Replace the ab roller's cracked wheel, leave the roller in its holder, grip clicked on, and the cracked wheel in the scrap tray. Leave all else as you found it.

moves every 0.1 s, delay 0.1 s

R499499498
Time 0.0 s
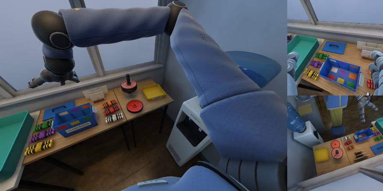C542 R392571357432559543566524572152t500408677i515590678m485590678e538507381

B499503497
B497512488
B494523476
B492534465
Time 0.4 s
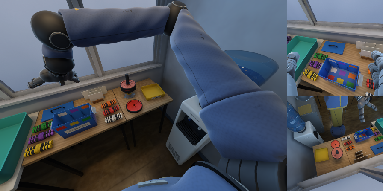C542 R391571356432559543566524572152t500408677i515590678m485590678e536507381

B490544455
B488553447
B487559441
B487563436
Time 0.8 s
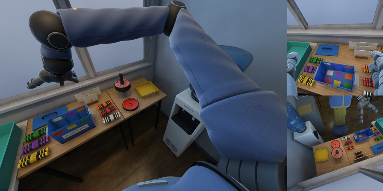C542 R391571356432559543566524572152t500408677i515590678m485590678e535507383

B486565434
B486564436
B487561439
B488556443
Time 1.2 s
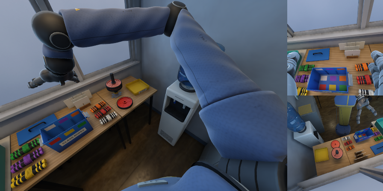C542 R391571357432559543566524572152t500408677i515590678m485590678e537508384

B489548451
B491539461
B493529471
B495518482
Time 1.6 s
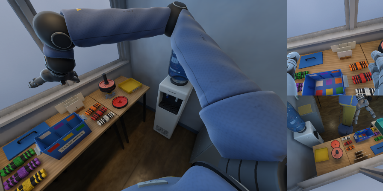C542 R392571357432559543566524572152t500408677i515590678m485590678e539508383

hold
hold
hold
hold
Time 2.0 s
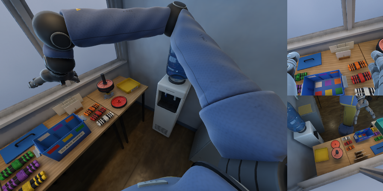C542 R392571357432559543566524572152t500408677i515590678m485590678e538508381

hold
hold
hold
hold
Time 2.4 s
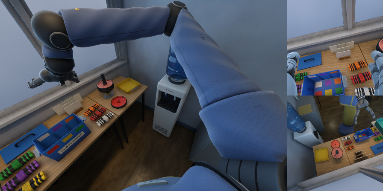C542 R391571356432559543566524572152t500408677i515590678m485590678e538507381

hold
hold
R501505508501501499500t500506500i500494500m500494500
R504511519t500512500i500488500m500488500
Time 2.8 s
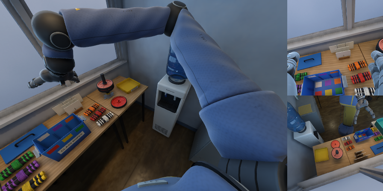C542 R392571357432559543566524572152t500408677i515590678m485590678e538508381

R507517530502502499500i500489500m500489500
R509521538503502498500t500510499i500490499m500490499
R510523542503503498500t500507499i500490499m500490499
R510525543503503498500t500507500i500489500m500489500
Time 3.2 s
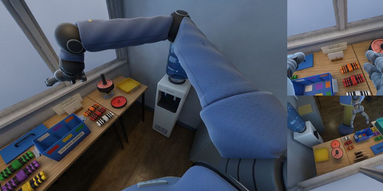C542 R395579372435560547568519570131t500422677i515576678m485576678e544514384

R510524543503503498500t500506500i500488500m500488500
R510524543503503498500t500507500i500488500m500488500
R510524543504503498500t500507500i500488500m500488500e519519505
R510524543504502498500t500508500i500488500m500488500e518518504
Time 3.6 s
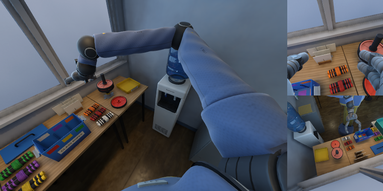C542 R400591391439559552572515568109t500430677i515561678m485561678e552524387

R510524544503503498500t500508500i500488500m500488500e519520504
R510524543503503498500t500509500i500488500m500488500e516522504
R510524543503503498500t500509500i500490500m500490500e513523504
R510524543503503498500t500510500i500495500m500495500e512521503
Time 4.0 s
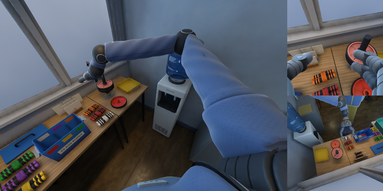C542 R404600408442559556575510566088t500439677i515549678m485549678e558531388

R510524543504503498500t500509500i500496500m500496500
R510523543504503498500t500511500m500498500
R510524541503503498500t500503500i500496500m500496500
R509521538503502498500t500513498i500488498m500488498
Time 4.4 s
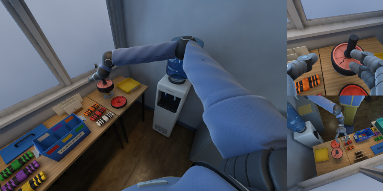C542 R408611428447558562578504563071t500450677i515543678m485543678e562539389

R507516530503502499500t500501500i500499500m500499500
R505510520t500514498i500493499m500493499
R502505509501501500500t500498501i500506501m500506501
hold
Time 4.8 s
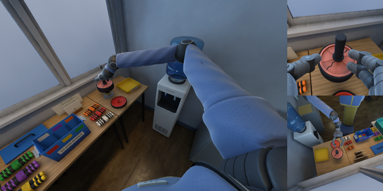C542 R412620442450557565579501561054t500460676i515537677m485537677e564543389

hold
hold
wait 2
R499498498
R498497497
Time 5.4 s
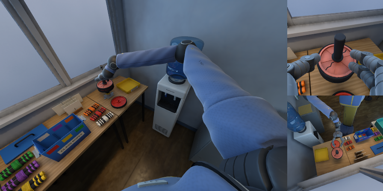C542 R412620443450557565580500561064t500456677i515542678m485542678e564544389

hold
hold
hold
R499505506
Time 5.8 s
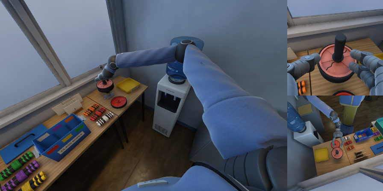C542 R412619442450557565580500561064t500456677i515542678m485542678e563543389

R497512513t500504500i500496500m500496500
R495516516t500505500i500495500m500495500
R493514514t500505500i500495500m500495500
R492513513t500504499
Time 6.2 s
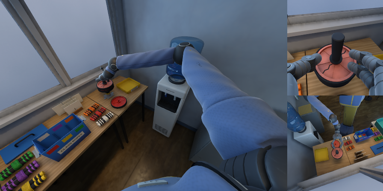C542 R410625448450557565580500560057t500459677i515539678m485539678e562546390

R490512513t500514497i500490498m500490498
R490511512t500501500i500499500m500499500
R489510512
R490510511
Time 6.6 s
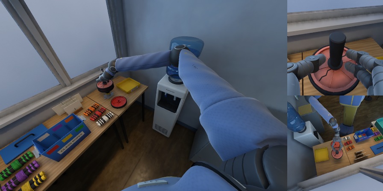C542 R407630453450557565580500561042t500468675i515533677m485533677e557550390

R491508509
R495504505
hold
hold
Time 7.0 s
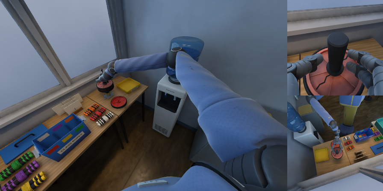C542 R404634458450557565580500561051t500462677i515536678m485536678e554552389

R499498498t500504500i500496500m500496500
Rt500512500i500488500m500488500
Rt500512500i500488500m500488500
Rt500512500i500488500m500488500
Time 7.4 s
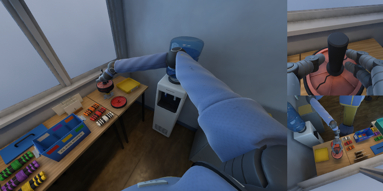C542 R404634458450557565580500561038t500469677i515530678m485530678e553552390

Rt500503499i500497499m500497499
Rt500511496i500491497m500491497
Rt500523490i500482493m500482493
Rt500531485i500476490m500475490
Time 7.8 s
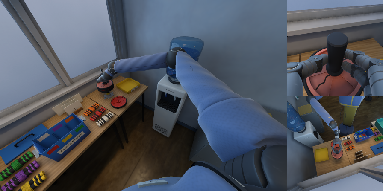C542 R404634458450557565580500561026t500476676i515524678m485525678e553552389

hold
Rt500530486i500474490m500473490
Rt500530486
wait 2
R500491498
R500484498
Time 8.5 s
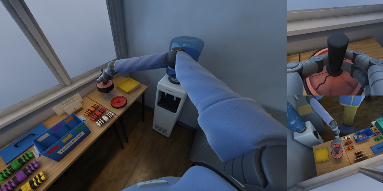C542 R404634458450557565580500560024t500477675i515523678m485524677e553552389

R499474498
R499471498t500528487i500476491m500476491
R499463498
R499458498t500527488i500477491
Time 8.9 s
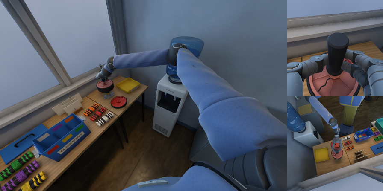C542 R404624458450557565580500561024t500477675i515523678m485524678e554548389

R499462498m500477491
R499472499t500526488
R500486499
hold
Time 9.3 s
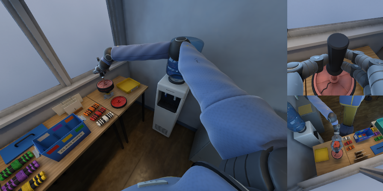C542 R403610458450557565580500561024t500477675i515523678m485524678e555540389

hold
R499498499
R501497498
R509494498
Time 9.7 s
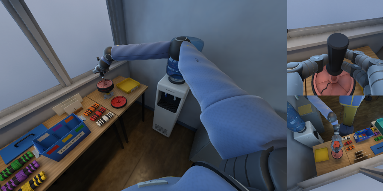C542 R404610458450557565580500561024t500477675i515523678m485524678e555539389

R521491498500502500500
R535493499500503500500
R543500499500504499500
R545514500500504499500
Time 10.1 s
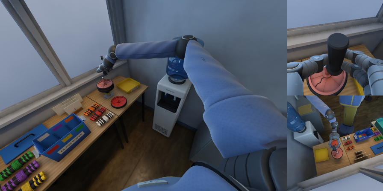C542 R415608458452557567581500558024t500477675i515523678m485524678e563538389

R540526499500504500500
R537535499500504500500
R534537499500504500500
R534538498500504500500
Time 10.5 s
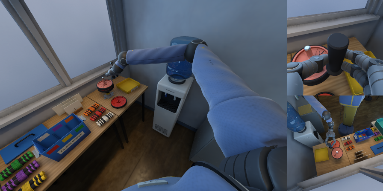C542 R430617458456557569584500554024t500477675i515523678m485524678e577543388

R535537499500504500500
R534538498500504499500
R534537499500504499500
R534538499500504500500e523518496
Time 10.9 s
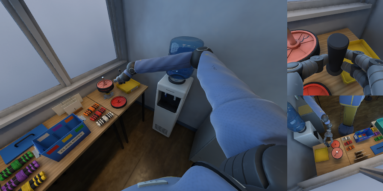C542 R447636458461558572588500548024t500477675i515523678m485524677e587551387

R534537499500504500500e522517495
R534537499501504500500e521518494
R534537499501503500500
R532536499500503500500
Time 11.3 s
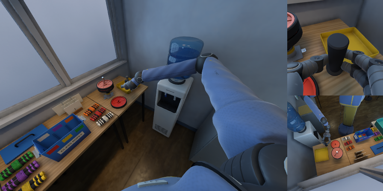C542 R461652458465557574590500543024t500477675i515523678m485524678e597559385

R528535498500503500500
R519532499
R509530499500501500500
R502524499
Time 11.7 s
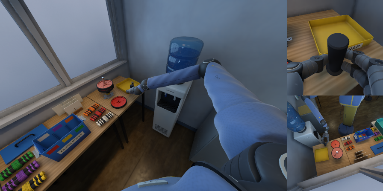C542 R473669458467557575592500540024t500477675i515523678m485524678e603566382

R500519498
R499513498
R499508499t500520492i500483494m500483494
R500504499t500507498i500494499m500494499
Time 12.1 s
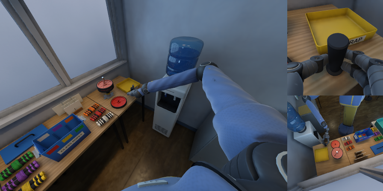C542 R473677458468557575592500540024t500477675i515523678m485524678e602570382

R500501499t500499500i500501500m500501500
Rt500498500i500502500m500502500
Rt500497500i500503500m500503500
Rt500497500i500504500m500504500
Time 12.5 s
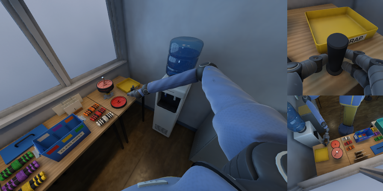C542 R473678458468557575592500540028t500475676i515525678m485526678e601571382

Rt500490500i500509500m500509500
Rm500507500
hold
Ri500502500
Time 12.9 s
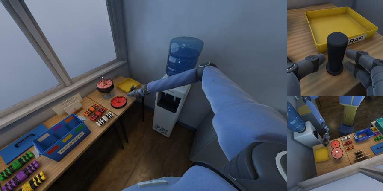C542 R473678458468557575592500540045t500466676i515533678m485533678e601571382

Rt500499501
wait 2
R503491489t500494500i500506500m500506500
R507483478t500496500i500504500m500504500
R507473468t500489500i500512500m500512500
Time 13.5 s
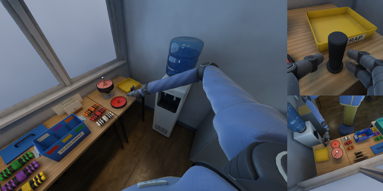C542 R475676455468557575592500540053t500461677i515537678m485536678e603570382

R502467462498499499500t500483500i500518500m500518500
R491463459497497498500t500476500i500524500m500524500
R482462460496496497500t500473500i500527500m500527500e494481503
R475462463495496497500t500475500i500527500m500527500
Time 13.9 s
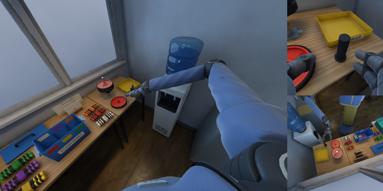C542 R474663440466560573591500542093t500441677i515557679m485557679e609565381

R471462466494496496500t500473499i500527499m500528499
R465464475494496496500t500478499i500521499m500521499
R458466486494496496500
R451472501493495496500t500496500
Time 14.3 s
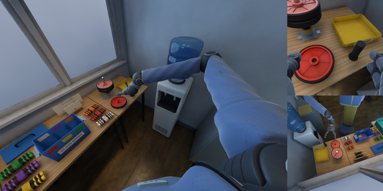C542 R461648428465566566588499548152t500410677i515588678m485589678e600556384

R448478513494495496500
R448483521495496496500e451486507
R450486523495496497500e452488507
R451486524495496497500t500499500e454493504
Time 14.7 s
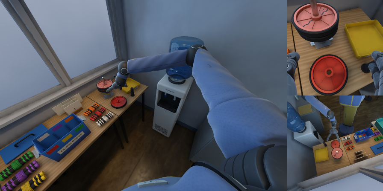C542 R440640434464574557584499554152t500409677i515591678m485591678e579548388

R451486525496496497500e453495502
R452488524496496498500
R454488523496497498500
R464490518497497498500
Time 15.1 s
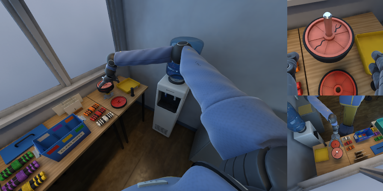C542 R419636445464579550581500559152t500407677i515591678m485590678e559545390

R474492512
R487495506500499500500
hold
R500498499
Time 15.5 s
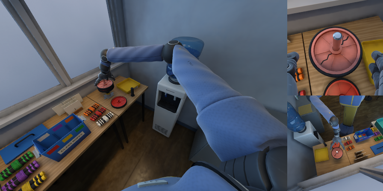C542 R410633449464581546579500561152t500407677i515591678m485590678e546544389

hold
hold
Rt500496497i500504498m500505498
Rt500487491i500514492m500514492
Rt500479484i500523486m500523486
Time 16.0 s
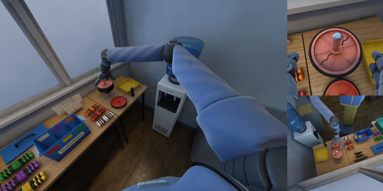C542 R410633449464581547579500561152t500407677i515591678m485591678e546544389

Rt500478483i500524485m500523485
Rt500484487i500517488m500517488
Rt500492493
Ri500503497
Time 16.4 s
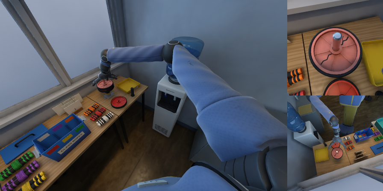C542 R410633449464581547579500561152t500386661i515613664m485613664e546544389

Rm500501499
R499500499t500504504i500495502m500495502
R496506503t500512511i500487509m500487509
R493514508i500487509m500487509
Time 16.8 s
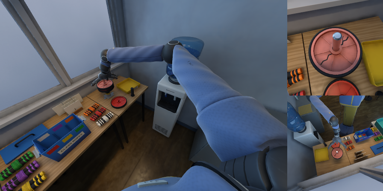C542 R410634450464581547579500561152t500383658i515616662m485615662e546544389

R490520511t500505504i500498502m500497502
R490522512t500508505i500492504m500492504
R491519511t500504503i500495503m500496503
R493516508t500508505i500490505m500491505
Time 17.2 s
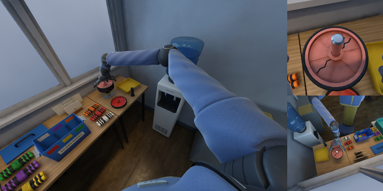C542 R407642454464581546579500561152t500392666i515608667m485607667e541549388

R493513506t500519509i500483508m500484508
R495511506t500500501i500500501m500500501
R496506503t500505503i500497502m500496502
Rt500490495i500508496m500508496
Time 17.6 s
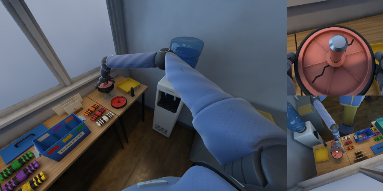C542 R404648458464581547579500561152t500405673i515595674m485595674e537553388

Rt500494496i500505497
Rt500502501i500499501m500503498
Rt500513506i500490506m500502499
Rt500512507
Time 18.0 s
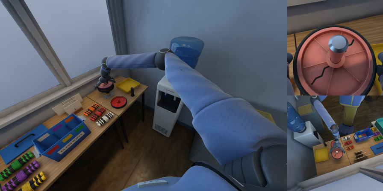C542 R404649459464581547579500561152t500399671i515600672m485601671e536554388

Rt500508504i500490505m500502499
Rt500499500i500497501m500497502
Rt500514505i500486505m500486506
Rt500529508i500475507m500475509
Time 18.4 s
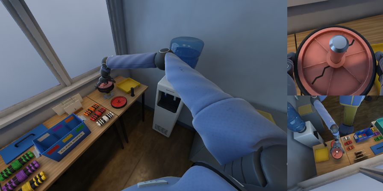C542 R404649459464581547579500561152t500405674i515595675m485602671e537554388

Rt500535509i500472508m500474509
Rt500540510i500465510m500473509
Rm500474509
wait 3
R499492500
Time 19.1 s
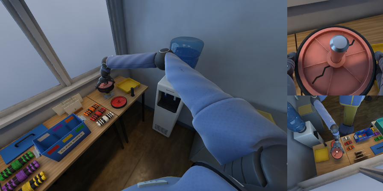C542 R404649458464581547579500561152t500407676i515594676m485594675e536553388

R500482500
R499469500
R500460500
R500457500
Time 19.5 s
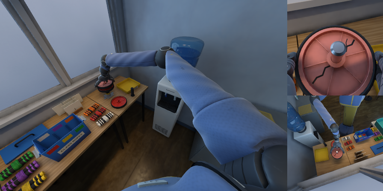C542 R404643458464581547579500561152t500407676i515595676m485594675e537550387

R499457500
R499457500
R501457501
R510460508500502500500
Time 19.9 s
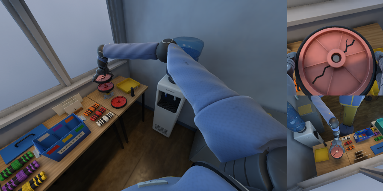C542 R404626458464581547579500561152t500407676i515595676m485594675e538540387

R520466518500504500500
R529478526500505500500
R536488531500506500500
R538497533500507500500t500538509i500463510
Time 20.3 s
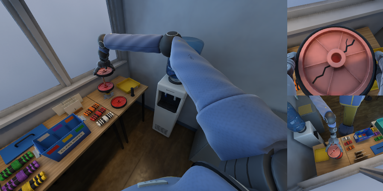C542 R411613466466581548582500557152t500407676i515595676m485594675e542533387

R538504533500507499500
R535513531501507499500
R533521529501508500500
R529531525501508500500
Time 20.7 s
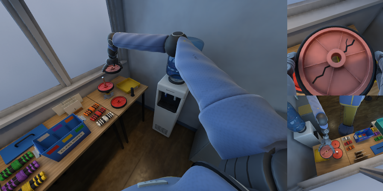C542 R428615480472581551587500549152t500407676i515595676m485594675e549535388

R525537521501507500500
R522540519500507500500
R521541518500507500500
R520542517501507500500
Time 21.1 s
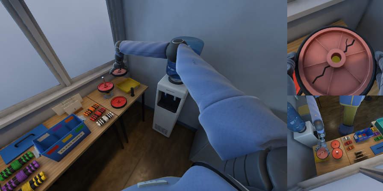C542 R439631491477581554592500539152t500407676i515595676m485594675e552544389

R521543517501507500500
R521542518501507500500
R521542517501507500500
R517539514501506500500
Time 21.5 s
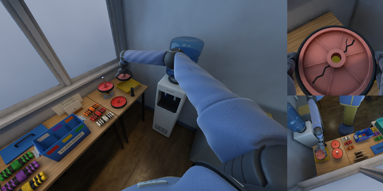C542 R449650499483581556596500529152t500407676i515595676m485594675e551555389

R513536511501504500500
R507530505
R503521501500501500500
R501510498
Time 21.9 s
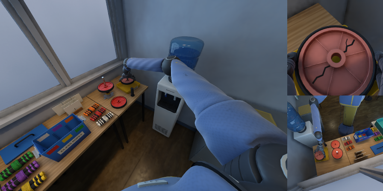C542 R455665505486581557597500523152t500407676i515595676m485594675e548565388

hold
R499498499
R499498499
R499499498
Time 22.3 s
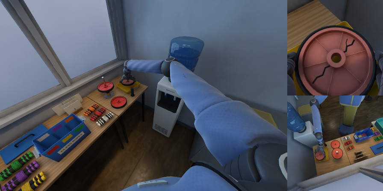C542 R455670505486581557597500523152t500407676i515595676m485594675e547567388

R500503493
R501509489
R501517491
R500522495
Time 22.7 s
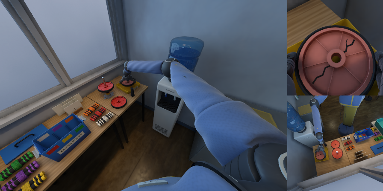C542 R455672503487581557597500522152t500407676i515595676m485594675e549568388

R499520497t500537509i500462510m500474509
R499513499
R500509499
R500508498t500528508i500472509m500481507
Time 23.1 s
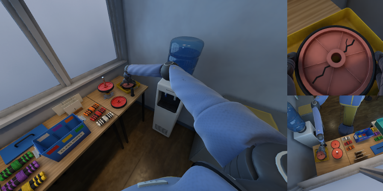C542 R455681502487581557597500523152t500407676i515594676m485594675e547573387

Rt500509504i500491504m500494503
R499499498t500499500i500501500m500501500
Rt500498500i500502499m500502499
Rt500498499i500503498m500503498
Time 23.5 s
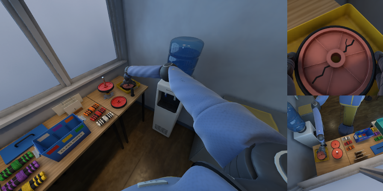C542 R455684502487581557597500523152t500405675i515595676m485595675e546574387

Rt500498499i500504497m500503497
Rt500493495i500506496m500507495
Rt500494495i500503497
Rt500496497i500501499m500504498
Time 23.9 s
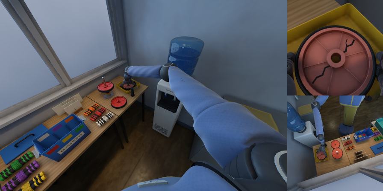C542 R455684502487581557597500523152t500402674i515598674m485599672e547574387

Rm500499501
Rt500501501m500497503
hold
hold
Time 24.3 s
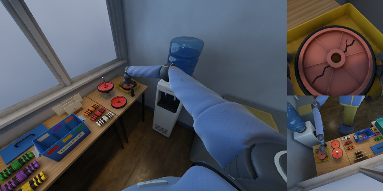C542 R455684502486581557597500523152t500397670i515601672m485602670e547574387

hold
hold
R500487499
R500474498t500496497i500504497m500504497
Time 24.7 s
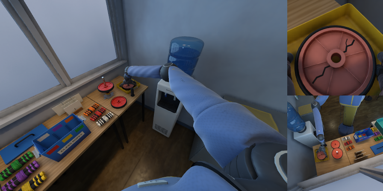C542 R455684502487581557597500523152t500398671i515600672m485601672e547574387

R500459496
R501454491
R504455478500497499500
R506464464500495499500e535483502
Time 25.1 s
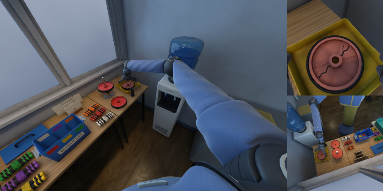C542 R456667500486581557597500523152t500394668i515604669m485604669e552565389

R508469456500494500500e540486500
R508471454499494500500
R508473453499494500500
R505476452499494500500
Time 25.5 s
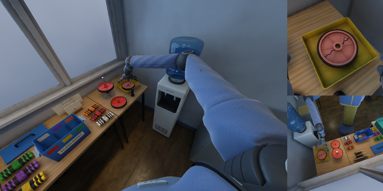C542 R459654481482580556595500531152t500394668i515604669m485605669e569556389

R503482449499494500500
R499488447499493499500
R496497447499493499500
R492506447499493500500
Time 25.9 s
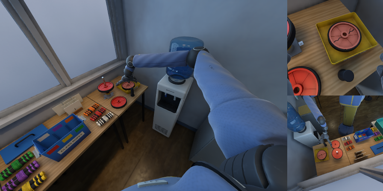C542 R460647460477580555592500540152t500394668i515604669m485605669e582551388

R488515449499493500500
R484521452499494500500
R482525456500494500500
R482527457500494500500
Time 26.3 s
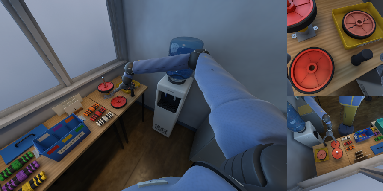C542 R456653442472581552588500547152t500394668i515604669m485605669e585554388

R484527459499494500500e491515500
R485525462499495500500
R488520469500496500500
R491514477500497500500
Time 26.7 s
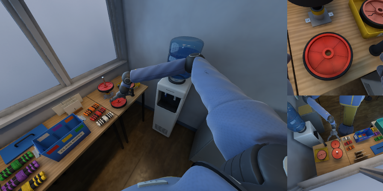C542 R449664425468581549584500554152t500394668i515604669m485605669e581560388

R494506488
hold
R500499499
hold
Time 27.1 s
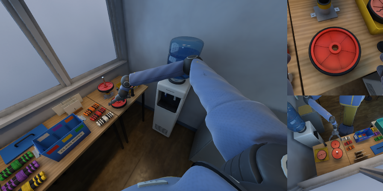C542 R447669419467581549582500557152t500394668i515604669m485605669e579563388

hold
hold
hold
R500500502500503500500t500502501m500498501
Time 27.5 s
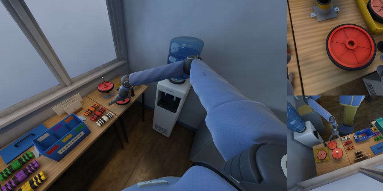C542 R447669419467581548582500557152t500394668i515604669m485605669e579563388

R500501506500507500500t500506503i500497502m500495503
R500502510500512500500t500502501i500499500m500498501
R501504512500515500500t500506503i500496502m500495502
R501505512500514499500t500509505i500492504m500492504
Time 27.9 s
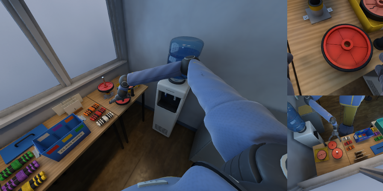C542 R447669422471581551588501548152t500398670i515603670m485602671e575564389

R500505511501512499500t500498500i500500501m500501500
R498507510501508499500t500500501i500499501m500499501
R498510511t500493497i500504499m500505498
R497513511500501500500i500502499
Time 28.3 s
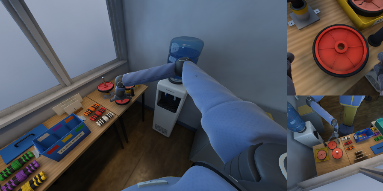C542 R448673428481581556595500532152t500400672i515600672m485599672e568566389

R497515510t500497498
R496515509
R495514510m500501499
R496513510
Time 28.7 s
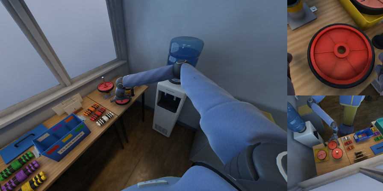C542 R446679432482581555595500532152t500396670i515602671m485602671e565570389

R497512508
R498507504
hold
hold
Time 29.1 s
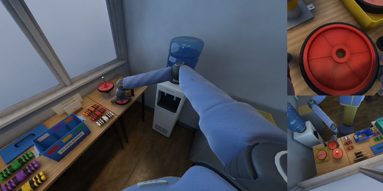C542 R445685436482581556595500532152t500396670i515603670m485603670e564573388

Rt500505503m500496503
Rt500513507i500499500m500489507
Ri500499500m500489507
Rt500510504i500501500m500501499
Rt500506501i500502499m500504497
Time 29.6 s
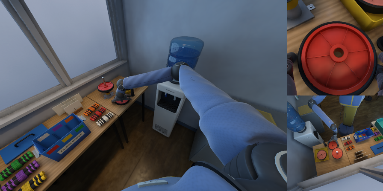C542 R445685436482581556595500532152t500406675i515602670m485597675e564573388

Rt500499499i500497501m500493503
Rt500512504i500486506m500480508
Rt500526508i500475510m500468511
Rt500528507i500478508
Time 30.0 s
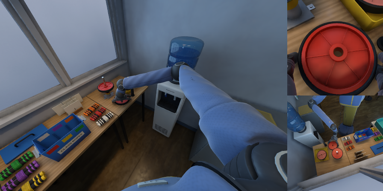C542 R445685436482581556595500532152t500410676i515600672m485596675e564573388

Rt500529507i500479507m500471508
Rt500531507i500479507m500471508
Rt500532507i500478508m500470509
Rt500533507i500477508m500470509
R500499498
R503490497
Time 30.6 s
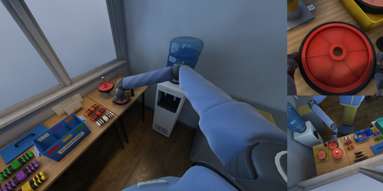C542 R445684436482581556595500532152t500412677i515597673m485593676e564573389

R506478495
R508462494
R508452494500499500500
R503447497500498500500
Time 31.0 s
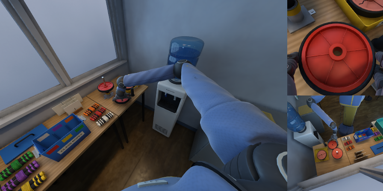C542 R448676435481581556595500532152t500412678i515597673m485593677e568568389

R497446500500496499500
R493446502500496499500
R492445503500496500500
R492446503500495500500e503468500
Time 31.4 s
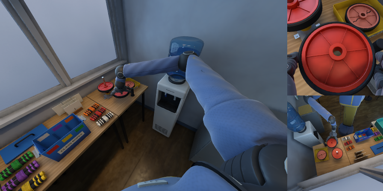C542 R447654435479581555593500536152t500412677i515597673m485593677e571556389

R492446503500495500500e502468499
R492445502500496500500e502471498
R492447502500496499500e501477498
R487448505501495499500e497477498
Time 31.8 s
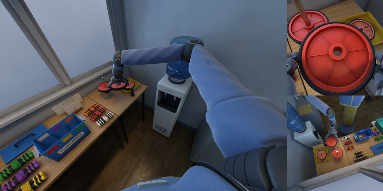C542 R445634436475581553591501542152t500411677i515597673m485593677e572542389

R481452508500494500500e492477498
R471461513500494500500e482484499
R463471518501494500500
R457486521501494500500
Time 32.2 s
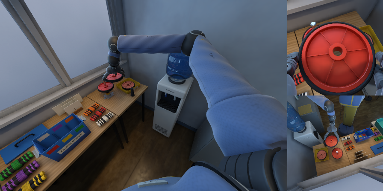C542 R436612441471581551587500550152t500411677i515597673m485593677e568532388

R455497522500495500500
R454505522500495501500
R455508521501496501500
R460511519502496501500
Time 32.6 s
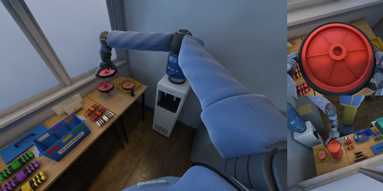C542 R417610450467582547582500557152t500411677i515597673m485593677e552532388

R466512515502497501500
R479515510501498500500
R491517503
R498512500501500501500
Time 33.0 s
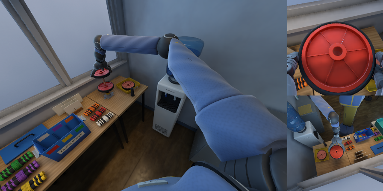C542 R403616457465581546579500561152t500411677i515597673m485593677e538536387

hold
hold
hold
R502498494
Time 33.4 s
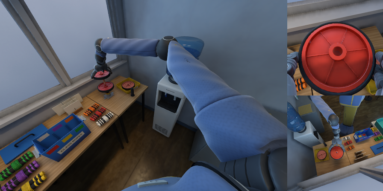C542 R403619458464581546579500561152t500411677i515597673m485593677e537538387

R505498491
R506498490
R505498491
R502498493
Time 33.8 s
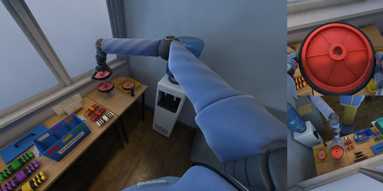C542 R404619456464581547579500561152t500411677i515597673m485593677e540538387

hold
hold
hold
R499502499
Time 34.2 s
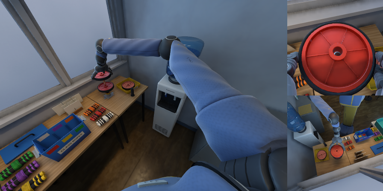C542 R405619454464581547579500561152t500411677i515597673m485593677e541538388

R498507499
R498511499
R499514498t500534507m500471508
R499522498
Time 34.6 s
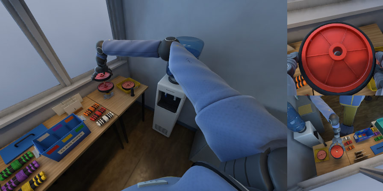C542 R405622454464581547579500561152t500412678i515597673m485593676e540540388

R498532498
R499535498
R499535498
R499531498
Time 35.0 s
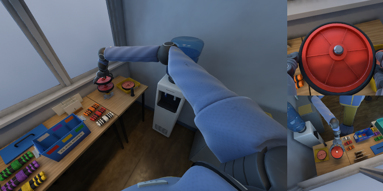C542 R405634454464581547579500561152t500412678i515597673m485593676e540547388

R499523498
R499517498
R499512498t500525506i500482506m500478507
R498506498t500508503i500494503m500493503
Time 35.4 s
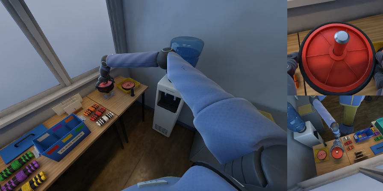C542 R405646454464581547579500561152t500412678i515597673m485593676e539553388

Rt500499500i500501500m500501500
R499498498t500498500i500502499m500502499
Rt500497499i500503498m500502499
Rt500496499i500504497m500503498
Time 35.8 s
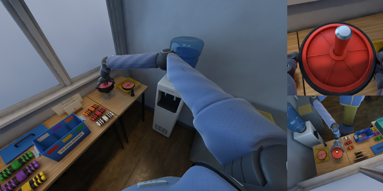C542 R405648454464581547579500561152t500410677i515599672m485596675e539554388

Rt500490494i500507494m500504497
Rt500490494i500506496m500504496
Ri500502499m500502498
Ri500498503
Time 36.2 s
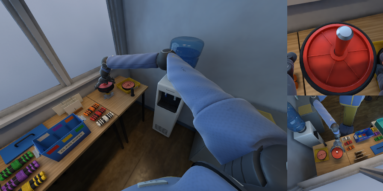C542 R405647454464581547579500561152t500402673i515605668m485600672e539554388

Ri500495504
Ri500495504m500500501
hold
hold
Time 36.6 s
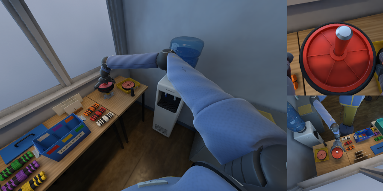C542 R405647454464581547579500561152t500398671i515603671m485601672e540554388

hold
R503490493
R509481487t500505503i500495503m500494503
R520479482501501500500t500512506i500487506m500486506
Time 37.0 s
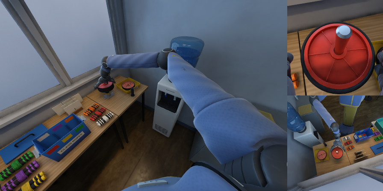C542 R406645452464581547579500561152t500398671i515601672m485601672e541553388

R531485477502502501500
R539497476504504502500t500510504i500489504m500490504
R544508478504505502500t500506501i500490501m500490501
R546514479504505502500i500487500m500488500
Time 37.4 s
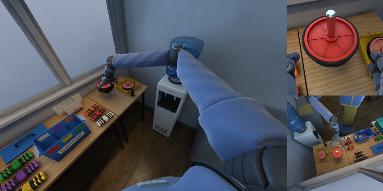C542 R420641444464578552582499558152t500411677i515588678m485587678e555550390

R546513481505504503500t500503500i500488500m500489500
R547513485505504503500t500509500i500488500m500489500
R549513489505505503500t500511500i500488500m500489500
R549513494505505503500t500510500i500488500m500489500
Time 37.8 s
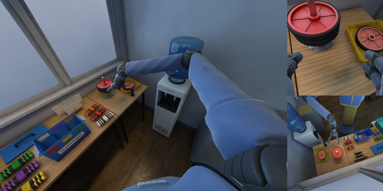C542 R440647437465572560586499552132t500418677i515572678m485573678e575554389

R549514499505505502500t500508500i500488500m500489500
R549513505505505502500t500508500i500488500m500489500
R547512508505505503500t500508500i500488500m500489500
R546512509505505503500t500509500i500488500m500489500
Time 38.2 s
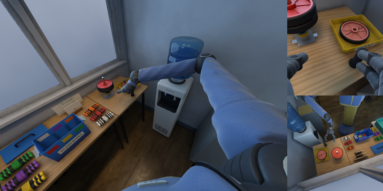C542 R461653438467566567589499545107t500429677i515558678m485559678e595559385

R543511509504504502500t500510500i500488500m500488500e541508486
R534508507503503502500t500510500i500495500m500488500e532503488
R524506504503502502500t500510500i500495500m500495500
R511502501502501501500t500510500i500496500m500495500
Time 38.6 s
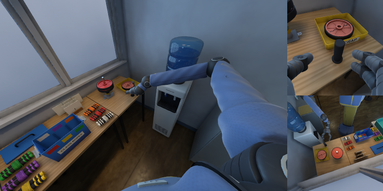C542 R478658442468561572592500540083t500441677i515547678m485546678e611562380

R503500500t500510500
Rt500511500
Rt500503499i500496499m500496499
Rt500514498i500488498m500488498
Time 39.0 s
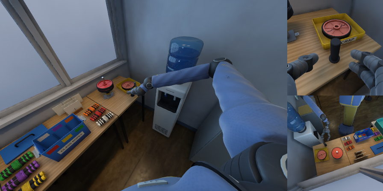C542 R480658443469560573592500540068t500453677i515543678m485543678e614563378

R499500499t500504499i500497500m500497500
R497509503t500501500i500503501m500503501
R495518508t500502501i500501501m500501501
R493523512t500504500i500496500m500496500
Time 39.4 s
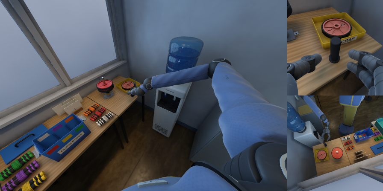C542 R479661444469560573592500540059t500458676i515540678m485540678e613564379

R493523514t500516497i500486498m500486498
R493520513t500504499i500497499m500497499
R493515514t500499500i500502500m500502500
R493512515t500494502i500506501
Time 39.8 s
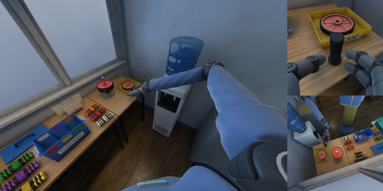C542 R477670450469561573592500540040t500468675i515531677m485531677e608569380

R492512515
R492511514
R494509512
R497504506
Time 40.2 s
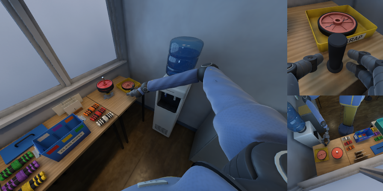C542 R474676457469560573592500539051t500462677i515536678m485536678e603572382

hold
hold
R499498498t500505500i500496500m500496500
Rt500512500i500489500m500489500
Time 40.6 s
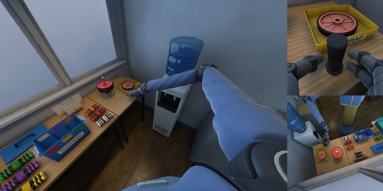C542 R473678458468560573592500540052t500462677i515536678m485536678e602573382

Rt500512500i500489500m500489500
Rt500510500i500489500m500489500
Rt500505498i500497499m500497499
Rt500515495i500489497m500490497
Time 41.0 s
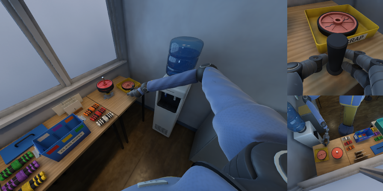C542 R473678458469560573592500540029t500474677i515526678m485526678e602573382

Rt500526488i500481493m500481493
Rt500531485i500475491m500476491
hold
Rt500530486i500474490m500475491
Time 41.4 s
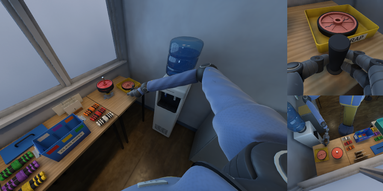C542 R473678458468560573592500540024t500478675i515525677m485524677e602573382

Rt500529486
hold
hold
R499487499
R498473499
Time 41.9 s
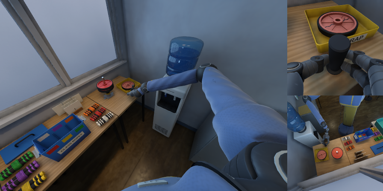C542 R473678458469560573592500540023t500478675i515524677m485523677e602573382

R491460499500499500500
R482454499500498500500
R472453499500497500500
R466456499500497500500
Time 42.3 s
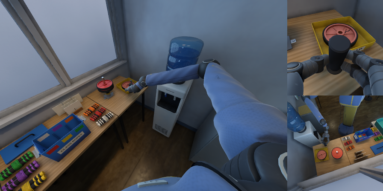C542 R468661458467560573591500542023t500478675i515524677m485523677e602566383

R463457499500497499500e475481509
R464457499500496499500e476480508
R464456498500496500500e477480507
R465457498500496500500
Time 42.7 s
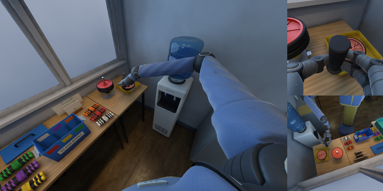C542 R453643458463560571588500547023t500478675i515524677m485523677e593557386

R464456499500497500500
R463457498500496500500
R464457498500496500500
R464456499500496500500
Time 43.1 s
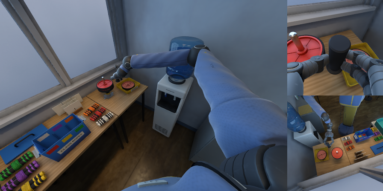C542 R440627458459560569586500551023t500478675i515524677m485523677e583549388

R464457499500496500500
R463459498500496500500
R458466498500496500500
R455477498500496500500
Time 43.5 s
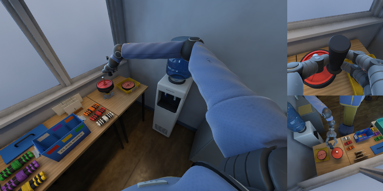C542 R424609458455560566583500556023t500478675i515524677m485523677e571540389

R456495498501496500500
R462511499501497500500
R476520499t500528487i500474490m500475490
R490519498
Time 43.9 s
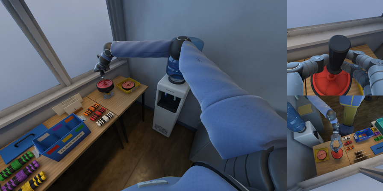C542 R405608458452561563580500561023t500478675i515524677m485523677e556539389

R498511498
R500503498
hold
hold
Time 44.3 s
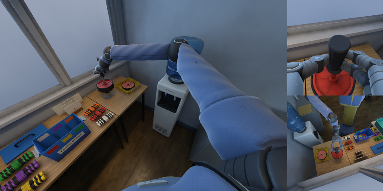C542 R403612458452560564580500561023t500478675i515524677m485523677e553542389

R498501497498500498500
R499503497496500495500
R499504497497500495500
R500507498498500497500
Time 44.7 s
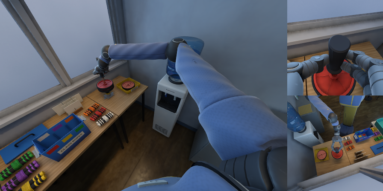C542 R403613457453563562579499561023t500478675i515524677m485523677e551541389

R500512497
R500517498
R499526498
R498531498
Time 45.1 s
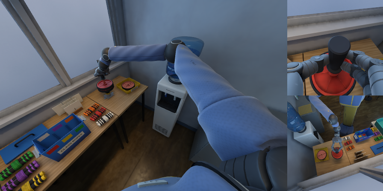C542 R404618457455566561579498561023t500478675i515524677m485523677e550543389

R498530498
R499525497
R499519497
R499515497
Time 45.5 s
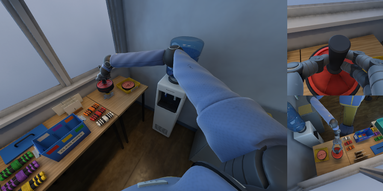C542 R403632457455566561579498561023t500478675i515524677m485523677e549550389

R499513497
R499515497
R499515497t500530485i500475490m500476490
hold
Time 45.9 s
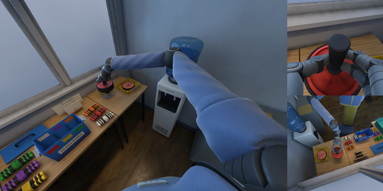C542 R403634458455565561580498561023t500479675i515524677m485523677e548552390

hold
R499509497
R500504497
R500499497
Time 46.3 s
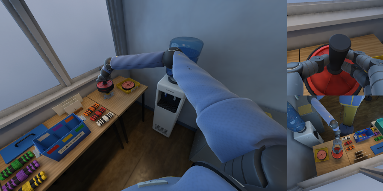C542 R403634459455565561580498561023t500479674i515525677m485524677e548552390

R499496497
R499495496
hold
hold
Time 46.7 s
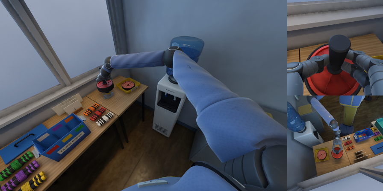C542 R403633457455566561579498561023t500479675i515525677m485524677e549551389

R500497496t500523490i500480493m500481493
Rt500508497i500493498m500494498
R499498497t500499500i500501500m500501500
R500498496t500498500i500502500m500502500
R502495493t500497500i500502500m500503500
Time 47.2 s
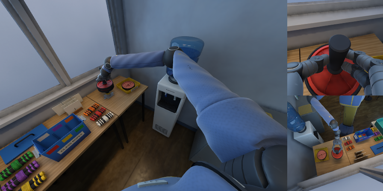C542 R403633457455566561579498561026t500477675i515527678m485526677e549551389

R506490489t500496500i500503500m500503500
R511481483t500486501i500511500m500512501
R515473477t500479501i500520499m500518500
R519467472i500517499m500516500
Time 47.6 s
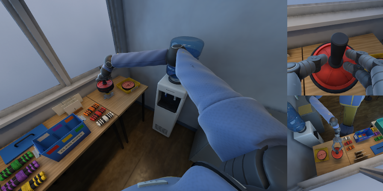C542 R407628452455566561579498561042t500469676i515534678m485532678e553549389

R521464469t500488501i500508500m500510500
R521466470
R519468472
R515474478
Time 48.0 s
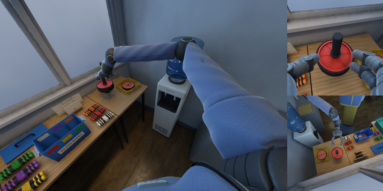C542 R415616441455565561579498561069t500454677i515547678m485545678e562541389

R510482484
R505490491
hold
hold
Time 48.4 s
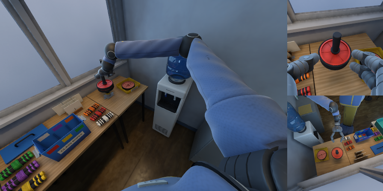C542 R420608435455565561579498561070t500453677i515546678m485545678e567536389

hold
hold
hold
hold
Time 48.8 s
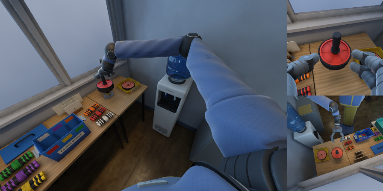C542 R420608435455566560579498561070t500453677i515546678m485545678e567535389

hold
hold
hold
hold
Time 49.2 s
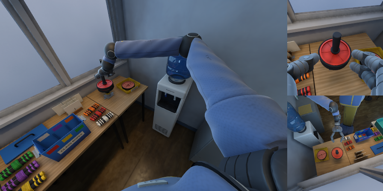C542 R420608435455566560579498561070t500453677i515546678m485545678e567535389

done
